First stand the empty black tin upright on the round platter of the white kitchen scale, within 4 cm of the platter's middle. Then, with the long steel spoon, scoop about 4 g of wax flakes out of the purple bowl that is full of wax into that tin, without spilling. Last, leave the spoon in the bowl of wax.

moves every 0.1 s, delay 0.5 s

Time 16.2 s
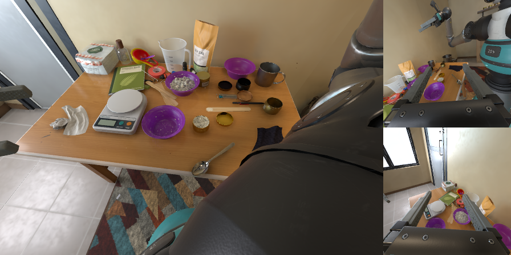C554 R507503340424530558563510577080e584544313 L445537284595506530529513405080e406568212

hold
R500500502
R500502509498502502500
R502506521495505504500
R504513535492509505500e501510495
R508522548489513506500e502513492
R513534559487517507500e501518490
R520549567487520505500e501521487
R529567569487524502500e503522483
R538582564488526498500e504522479
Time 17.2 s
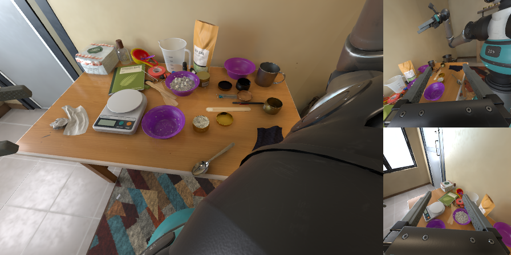C554 R508506349427531562568518571080e583547312 L445537284595506530529513405080e406568212

R547594554489526494500e506521476
R555601541490524490500e507519474
R559602525491522486500e507517473
R560594511493518484500e507513473
R556582499494514484500e508509475
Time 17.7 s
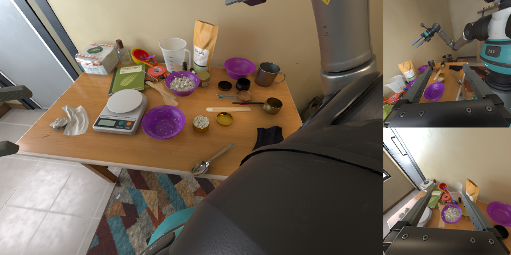C554 R518531379448541575585535539080e584555307 L445538283595506530529513405080e407568211

R549568492495510485500e507506478
R538551490496507487500e505504483
R525533491498504491500e503502489
R512516494499502496500
R504505498499501499500
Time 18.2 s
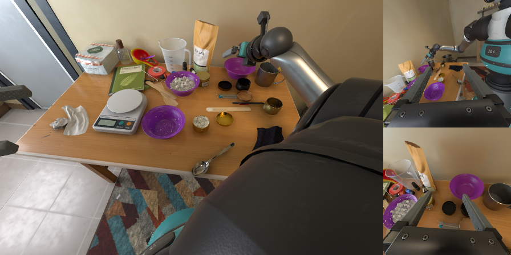C554 R550586394494561579599514497080e589565290 L445537283595506530529513405080e406568212

hold
hold
hold
hold
R500508507500500500494
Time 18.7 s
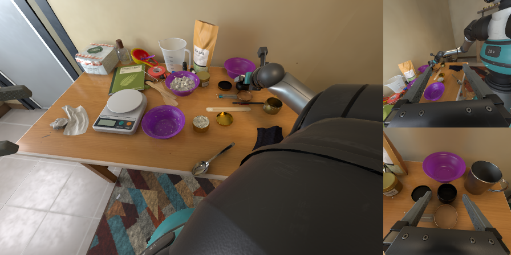C554 R562602390508564576600500490080e590566285 L445537283595506530529513405080e406568212

R501517514
R502518516
R501514513
R501511511
R501510510
hold
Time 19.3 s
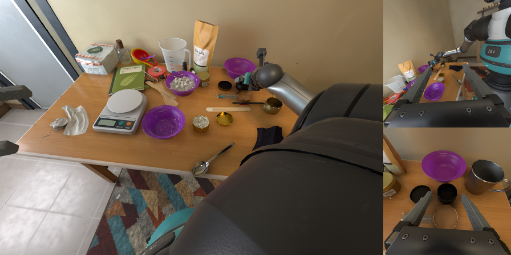C554 R562604392508565576599500490074e590566286 L445537284595506530529513405080e406568212

R500502502
hold
R500500500500500500492
hold
R500500499500500500492
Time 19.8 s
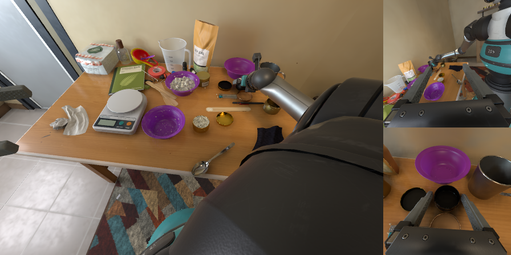C554 R563611398508564576599500490074e586568291 L445537283595506530529513405080e406568211

hold
R500500500500500500492
hold
hold
hold
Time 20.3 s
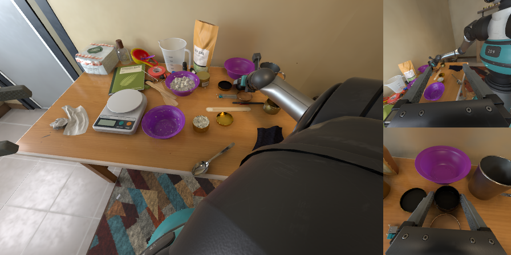C554 R563611398508564576600500490064e585568291 L445537283595506530529513405080e406568212

R500492497
R500483493
R495475488500499500500
R487471485500498500500
R476466486500496500500e507490501
R466465490500495500500e504488510
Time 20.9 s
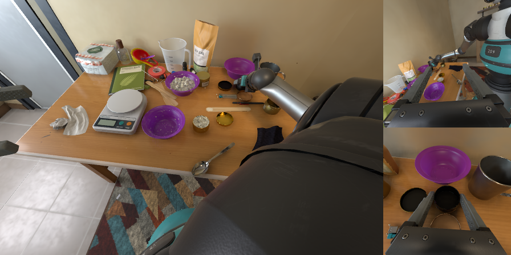C554 R563610398508564576600500490064e586568291 L445537283595506530529513405080e406568211

R457473491500493500500
R450484490500492500500
R447492489500492500500
R446497489500491500500
R445500489500491500500
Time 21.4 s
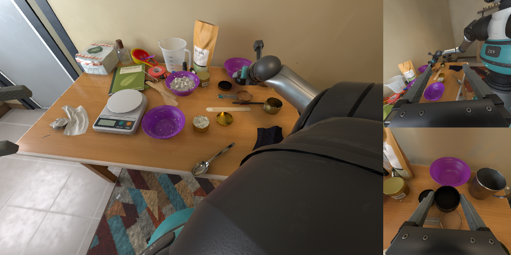C554 R554594391504564577600500495064e590563291 L445537284595506530529513405080e406568212

R445500489500491501500
R445500489500491501500
R445500489500491500500e472511517
R444500488500491500500e474500523
R445500488500491500500e477490527
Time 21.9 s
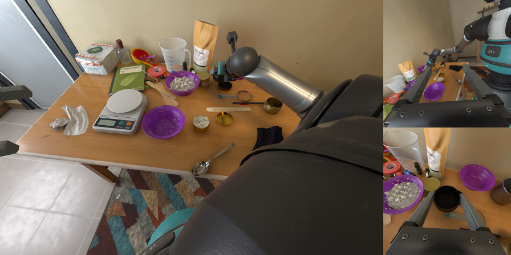C554 R529590386494564576600499509064e585563298 L445537284595506530529513405080e406568212

R446500488500491501500e476486527
R446500489499491501500e472488525
R446500488499491500500e468491522
R445500488500491500500e465494518
R445500488500491500500e463497514
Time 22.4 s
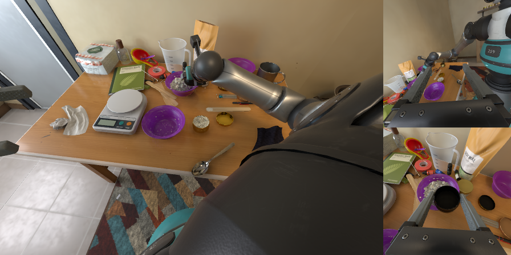C554 R496589380481564575597499526064e569566312 L445537284595506530529513405080e406568212

R446501488500491500500e462498511
R447503488500491500500e462498509
R449506489500492501500e463496507
R453511490499493501500e467495505
R459515491499493500500e471494503
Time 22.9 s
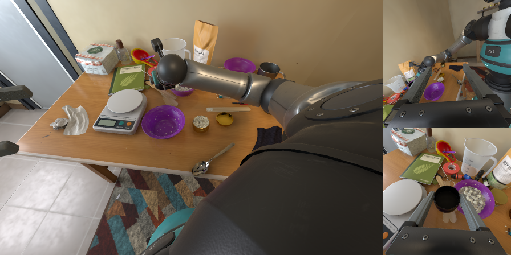C554 R469590374470564571592500539064e555562321 L445538284595506530529513405080e406569212

R467517492500494500500e477495502
R476514494500496501500e483496501
R487508497
R496502499500499500500
hold
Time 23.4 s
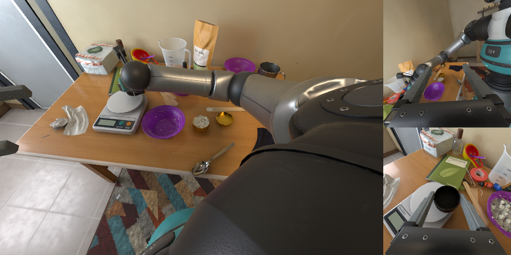C554 R441594368460564565585500553064e532560326 L445537284595506530529513405080e406568212

hold
hold
R499504500
R497508500e497497501
R496510499e497495502
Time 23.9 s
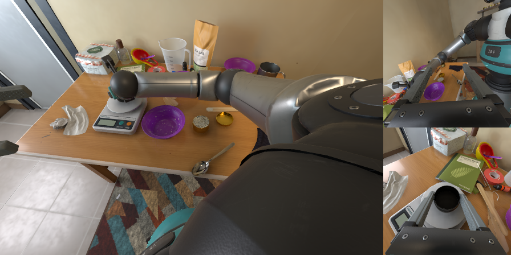C554 R434598367457564563583500556064e527559326 L445537283595506530529513405080e406568212

R497508500e497496502
hold
R500502500500499500516
hold
hold
hold
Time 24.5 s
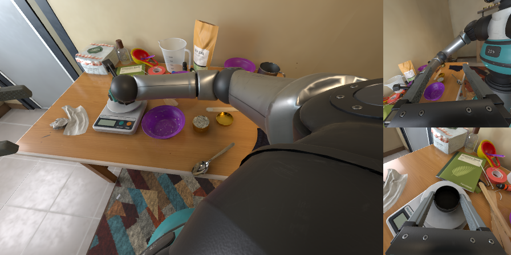C554 R433602366457564564583500556064e526557327 L445537284595506530529513405080e406568212

R500500500
hold
hold
R503488494
R509476488500500500492
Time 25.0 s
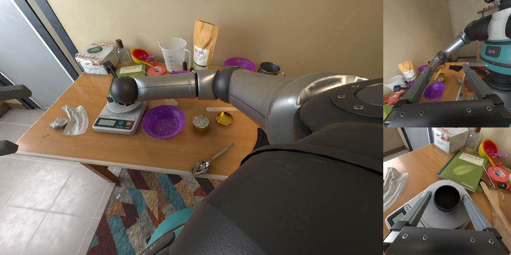C554 R433602366456564563582500557080e526557327 L445537283595506530529513405080e406568212

R517469482499497499500
R524470479497493497492
R529480480496488495500
R532493482495485493492
R534499484495483493500
R533500484495483493492e541478500
R533501483495483493500e539479497
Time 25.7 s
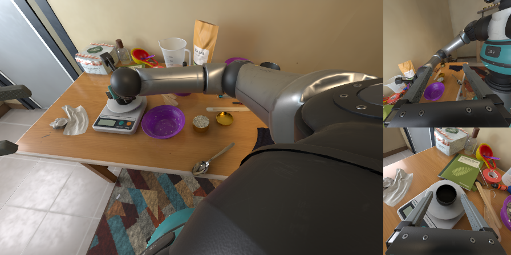C554 R439590359454566560579500561066e534553330 L445537283595506530529513405080e406568212

R533501483495483494492
R534501483495482494500
R534500483496482495492
R533500482497482496500
R534501482498482496495
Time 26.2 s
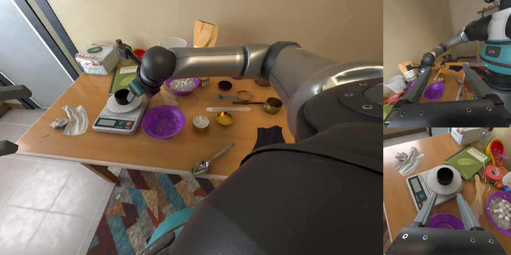C554 R457589350449576539558497582050e555543330 L445537283595506530529513405080e407568212

R534501482499481496500
R534501481499481497500
R533501480499481499500
R534502480500481500500
R534504479500480500500
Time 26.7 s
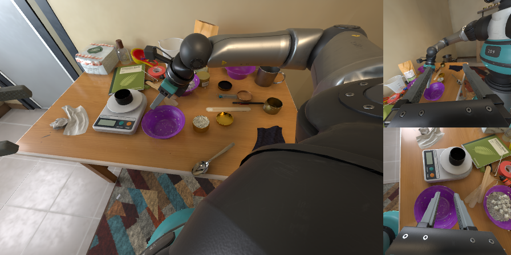C554 R473589342446582518531499595030e571536325 L445537283595506530529513405080e406568212

R534505477499480501500
R533505477499481502500
R534505476499481503500
R533506476498481504500
R533508475498481505500e511493481
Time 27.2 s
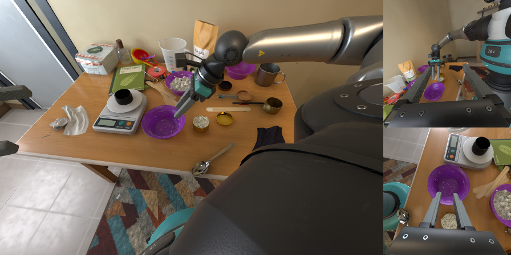C554 R492589331446584499497500600030e586527314 L445537283595506530529513405080e406568212

R532508475498481506500
R531509475498482506500
R528518478498484505500
R522526483498488503500
R512528491499493502500
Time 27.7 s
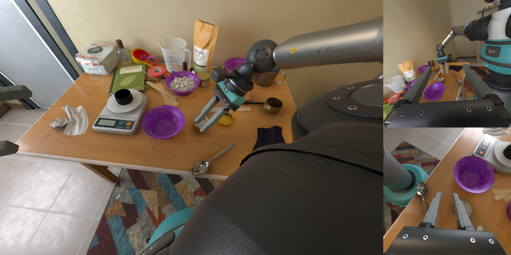C554 R510592319445581477464501593030e596518302 L445537283595506530529513405080e406568212

R504525497
R500516500
hold
hold
hold
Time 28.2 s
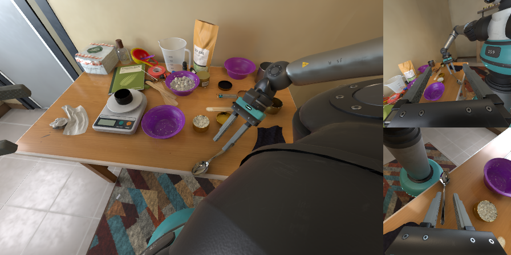C554 R524602307446574459440500580030e598517298 L445537284595506530529513405080e406568212

hold
R501506499
R502513499500499500500
R501514500
R500510500
R500508499
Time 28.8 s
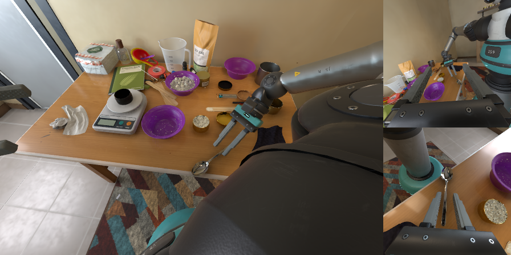C554 R524606307447574459439500579030e597519300 L445537283595506530529513405080e406568212

R500507500
R500504501
hold
R500501500501500499470
hold
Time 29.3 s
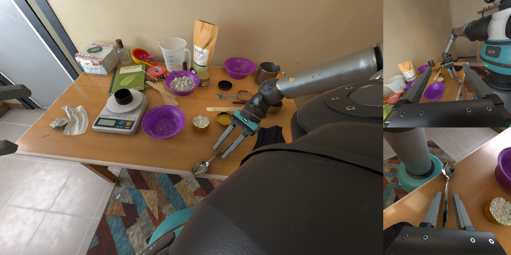C554 R525612307447574459438500579030e596521303 L445537284595506530529513405080e406568212

hold
hold
hold
R500501501500500501500
hold
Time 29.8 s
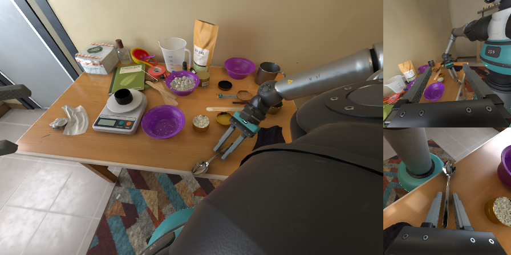C554 R525613306448575459438501579017e596521303 L445537284595506530529513405080e406568212

hold
R500489501
R500475501
R499461500500501499500
R499455502500503499500
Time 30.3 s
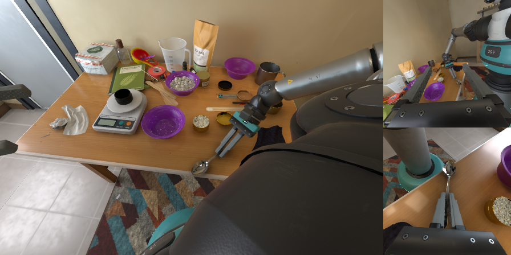C554 R525613307447574459438500579008e596521303 L445537284595506530529513405080e406568212

R497460509501509498500
R495470516501514496500e507490483
R493480519501517495500
R493486520502518495500
R494490520502518495500
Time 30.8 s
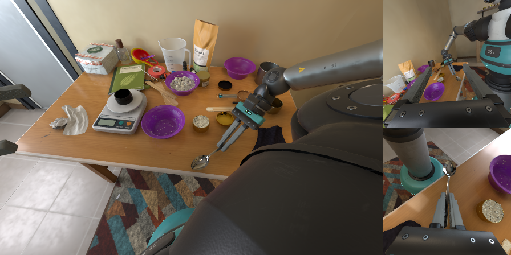C554 R525601307448575460439500580008e598517298 L445537283595506530529513405080e406568212

R494491520502518495500
R493492521501519495500
R493493520501519495500
R493494520501518494500
R494495520500518494500
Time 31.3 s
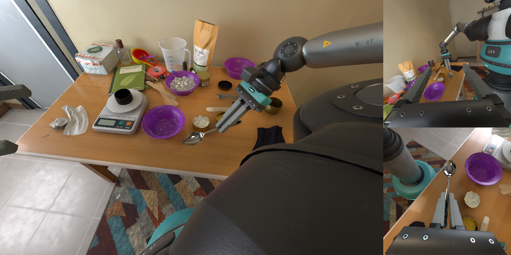C554 R522588316445581478464501593008e601511291 L445537284595506530529513405080e406568212

R493497520499519495500
R494498520499519495500e495506513
R494499521499518494500e493511517
R494499521499518494500e491513519
R493500520498519495500e491515519
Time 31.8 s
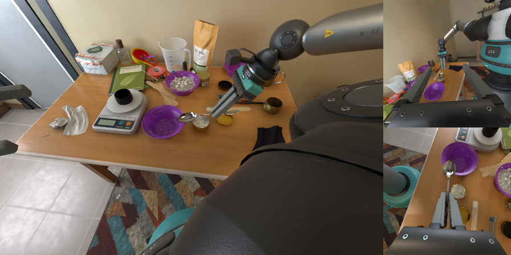C554 R518584327450587498497501600008e600507292 L445537284595506530529513405080e406568212

R494500520498519495500
R494500521498519495500
R494500520497518495500
R494500520496518496500
R493500520496519496500
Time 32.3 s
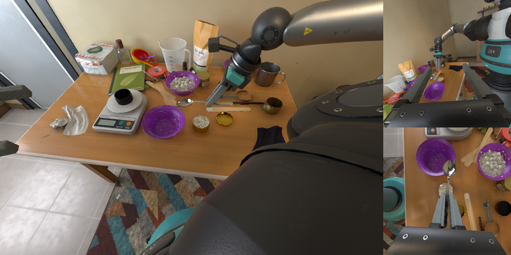C554 R515584339463592512534501594008e596513302 L445537284595506530529513405080e406568212

R493500520496519496500
R494500520496518496500
R494500520496517496500
R494500519496517496500
R495500515497514497500
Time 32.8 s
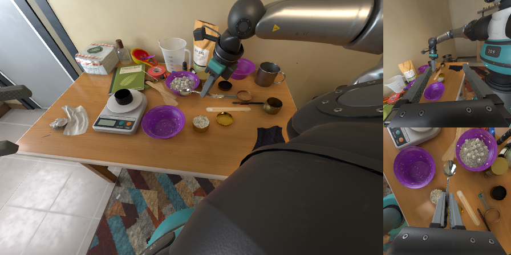C554 R511584350476596517564502577008e587525313 L445537283595506530529513405080e406568212

R497500511498510498500
R498500506499505499500
hold
hold
hold
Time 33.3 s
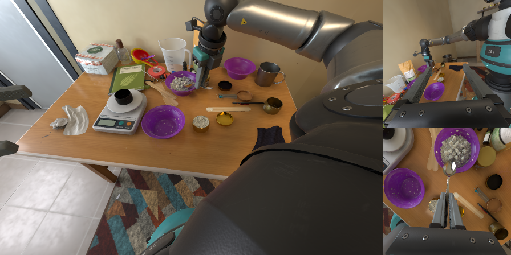C554 R508584360488598515584502554008e576535322 L445537283595506530529513405080e406568211

hold
R498505506497500498500
R495511512494500497500
R494513512
R496511508499500499500
R497511506
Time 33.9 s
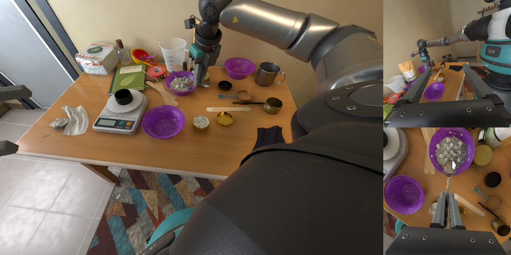C554 R508584362490598514587502550008e573536323 L445537283595506530529513405080e406568212

R496512506501500500500
R496511507503500501500
R496510507504500502500
R496510507506500504500
R497510507508500505500
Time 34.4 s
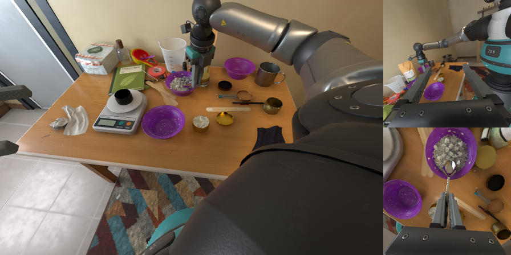C554 R506589366493599509587502550008e567539326 L445537284595506530529513405080e406568212

R497510507511500506500
R497509506513500507500
R498504504514500508500
R498500503514500508500
R499500502515500508500
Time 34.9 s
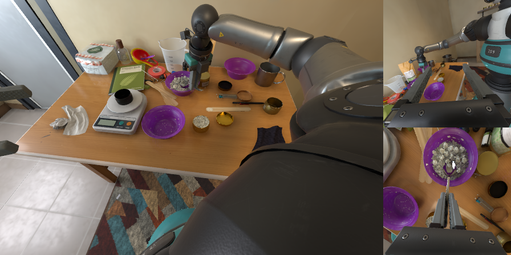C554 R504595370489598516587501550008e567541326 L445537284595506530529513405080e406568212

R500500500516500509500
R501499499516500509500
R501496499515499509500
R500495500512499507500
R500494500509499505500
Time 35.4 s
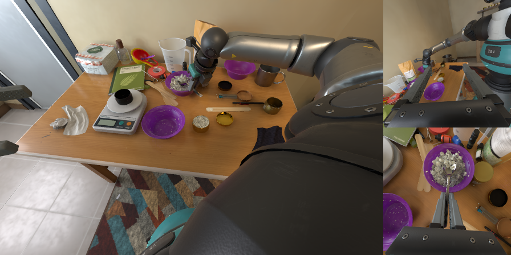C554 R502598372477589540587500550008e576539321 L445537283595506530529513405080e406568212

R500496500
R501498500502500501500
hold
hold
hold
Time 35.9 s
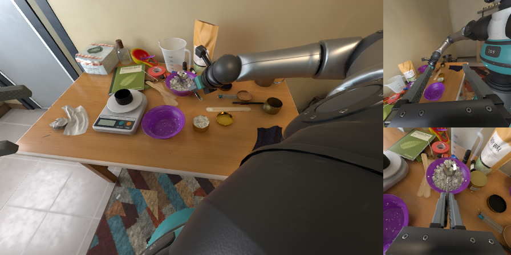C554 R503596372464570561586500551008e585533315 L445537283595506530529513405080e406568212

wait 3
R487499494500498500500
R474499488500496500500
R467499484500495499500
R464498483500495500500e481522510
R462498482500494500500e478521511
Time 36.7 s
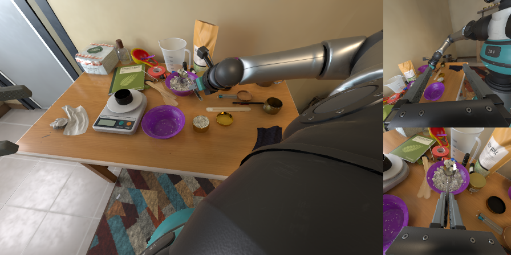C554 R503596372463569562586500551008e586533314 L445537283595506530529513405080e406568212

R462498483500494500500e476521510
R463499482500494500500e474521509
R463498482500494500500
R462498483500494500500
R462499483500494500500
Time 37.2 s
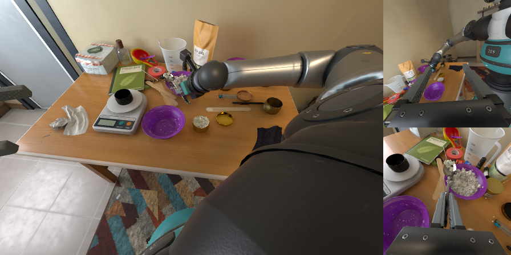C554 R486595364458569559581499559008e577543319 L445537284595506530529513405080e406568212

R462499483500494500500
R463498483500494501500
R468498485498495501500
R475497487495497501500
R486496491490499502500
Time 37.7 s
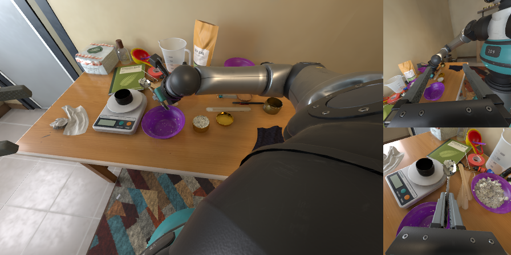C554 R467595356453570554575499566008e565552323 L445537283595506530529513405080e406568212

R494495495486501503500
R498494497482502504500
R498493497481502504500
R499492498481502504500
R499493499481502504500e501491504
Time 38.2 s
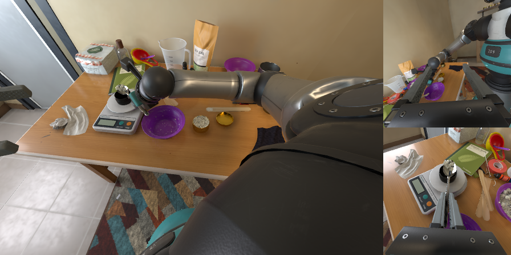C554 R451594348448572546569504572008e550559325 L445537283595506530529513405080e407568212

R499493499481502504500
R498493499481503504500
R498493500481503504500
R498493501481503504500
R497492500482505503500
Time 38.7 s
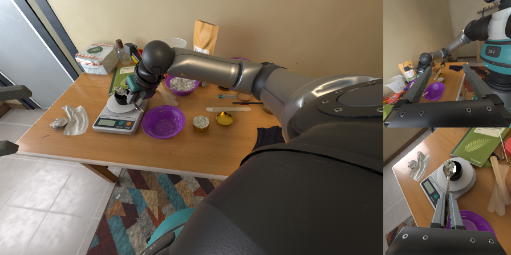C554 R450590346443580520571534562008e549555327 L445537283595506530529513405080e406568212

R496492500482508502500
R495491501482509502500
R495492501483509502500
R495492501483508502500
R495492502483508502500
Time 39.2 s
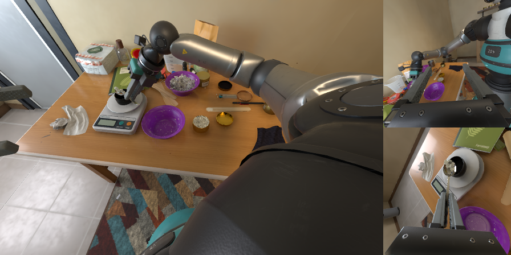C554 R449587346439579498570556543008e548554328 L445537283595506530529513405080e406568212

R495492504483509502500
R496492504483509502500
R496492505482509503500
R496493505483510503500
R496496504485512505500
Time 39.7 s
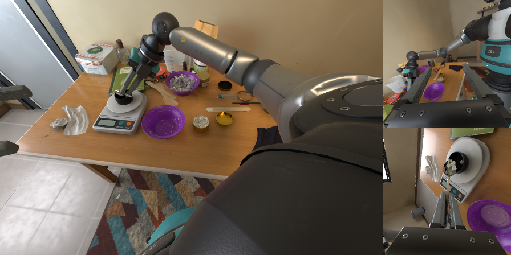C554 R446582347434573483573568511008e544554328 L445537283595506530529513405080e406568212

R497496503488513507500
R498498502489514507500
R497497502489514507500
R497497503488514507500
R498497503489514507500
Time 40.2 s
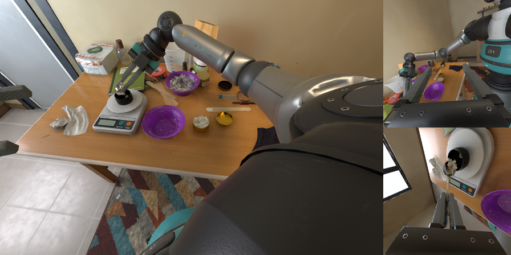C554 R444578349427563473568569476008e542555328 L445537283595506530529513405080e407568212

R498498502491511506500
R498499501493508505500
R499499502
hold
hold
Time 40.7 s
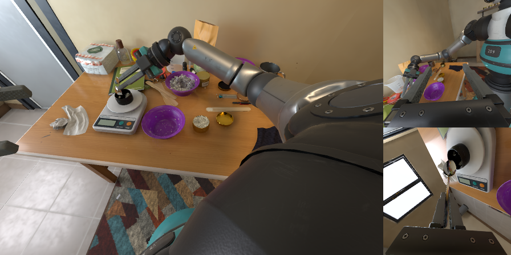C554 R442577350413546484546568443008e549561323 L445537283595506530529513405080e406568212

hold
hold
R500500498503497498500
R501501498506493496500
R502501498509489494500
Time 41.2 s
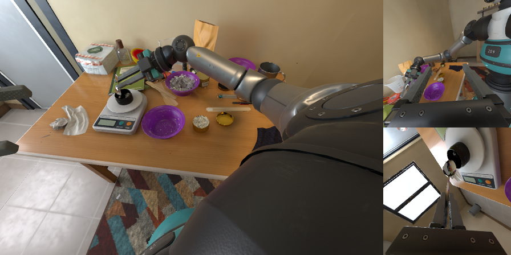C554 R441577351410541488539566436008e551563322 L445537283595506530529513405080e406568212

R503502497510487494500
R503502496511486493500
R503502497511486493500
R503501497512486493500
R503502497513487493500
R503503496514489495500
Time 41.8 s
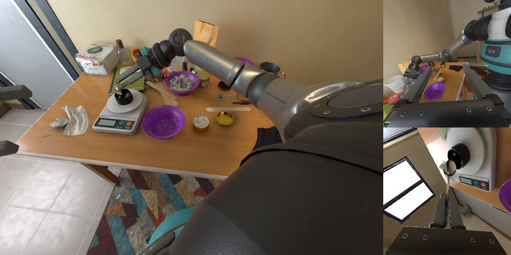C554 R442577350416550480552569451008e548560325 L445537284595506530529513405080e406568212

R504504496515490496500
R505504496517491497500
R504505496517491498500
R504506496517491499500
R505506497517492498500
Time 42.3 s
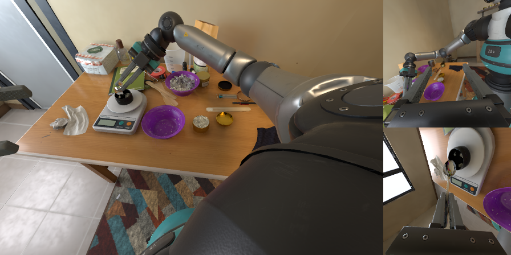C554 R444578348428565474569570482008e542555328 L445537283595506530529513405080e407568212

R505506498517492498500
R505506499517491498500
R506507500517491498500
R509506502517493497500
R521505508516496495500
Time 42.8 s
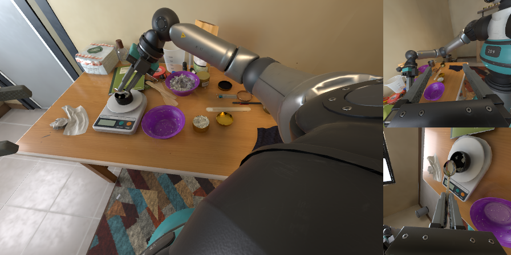C554 R446581346435574485573567516008e545553329 L445537283595506530529513405080e406568212

R534504515514499493500
R543504520512501491500
R545504521511502490500
R545504521511502490500
R545504521511502491500
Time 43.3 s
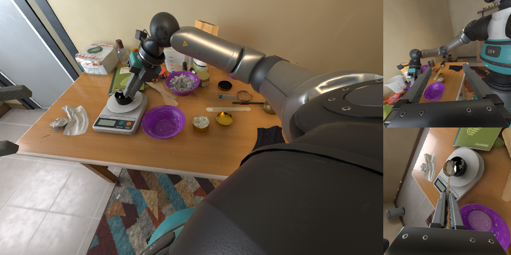C554 R450584347440580499572555543008e548552328 L445537283595506530529513405080e407568212

R545504522511503491500
R545504522511503490500
R545505522512503490500
R543507522511502491500
R535512523506502491500
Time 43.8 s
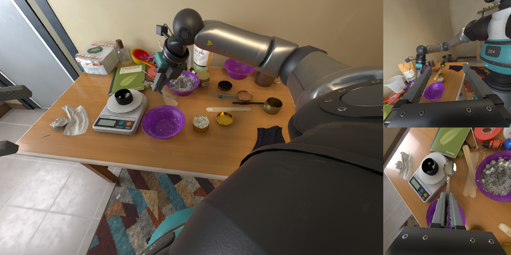C554 R476586358455587520580529552008e566544325 L445537283595506530529513405080e407568212

R523517522502502491500
R510519517499501494500
R500517511497500497500
R496515508498500499500
R496513505501500500500
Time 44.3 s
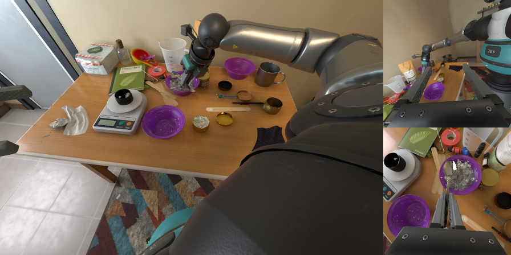C554 R498590370472588538586505551008e577538321 L445537284595506530529513405080e406568212

R499508502
R500504500500500500514
R500501500
hold
hold
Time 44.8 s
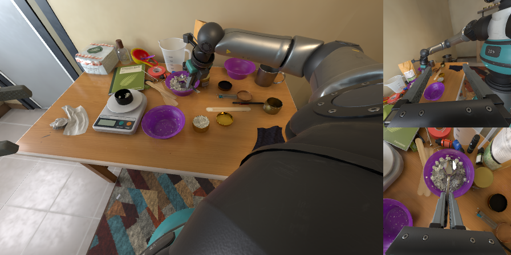C554 R500598376478591536586501551008e573542322 L445537283595506530529513405080e407568212

hold
hold
hold
hold
hold
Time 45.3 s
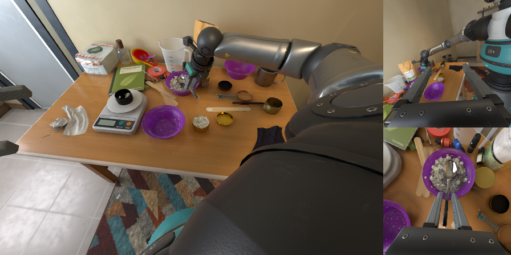C554 R500599377478590537586501551022e573543322 L445537283595506530529513405080e406568212

hold
R501486498
R502471496500500500540
R505457494500500500540
R506450491500500500540
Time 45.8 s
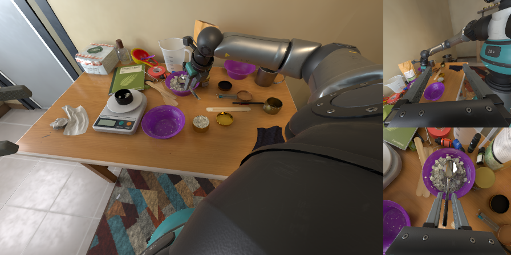C554 R500599377478590537586501551022e573543322 L445537283595506530529513405080e406568212

R508447488500500500540
R509450486500500500540
R508460488
R505472491
R503485496
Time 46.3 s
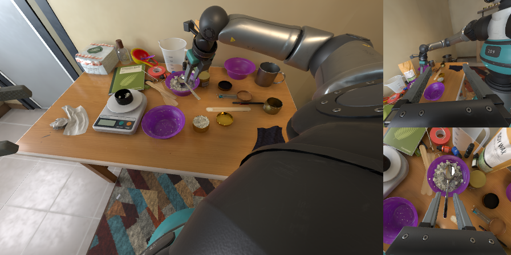C554 R501586375477590537586501551035e574539322 L445537283595506530529513405080e406568212

hold
hold
R499501500
hold
hold
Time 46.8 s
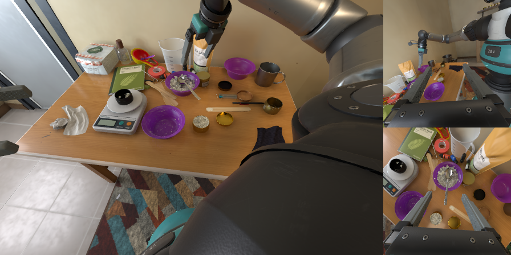C554 R505564369477590537586501551080e578531321 L445537284595506530529513405080e406568212

hold
hold
hold
hold
hold
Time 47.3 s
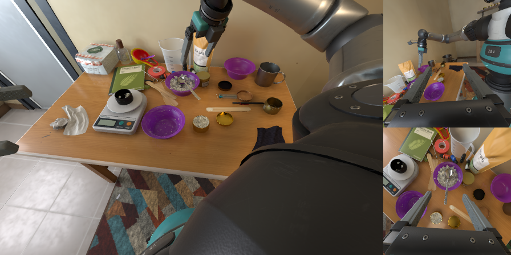C554 R505564369477590537586501550080e577531322 L445537283595506530529513405080e406568212

hold
hold
hold
hold
hold
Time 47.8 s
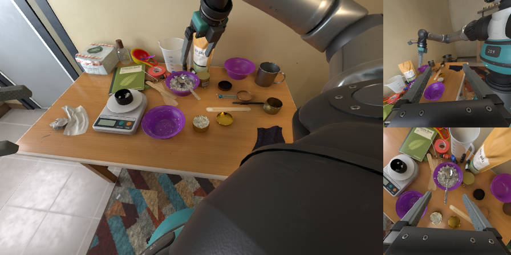C554 R505564369477590537586501551080e577531322 L445537283595506530529513405080e406568212

done
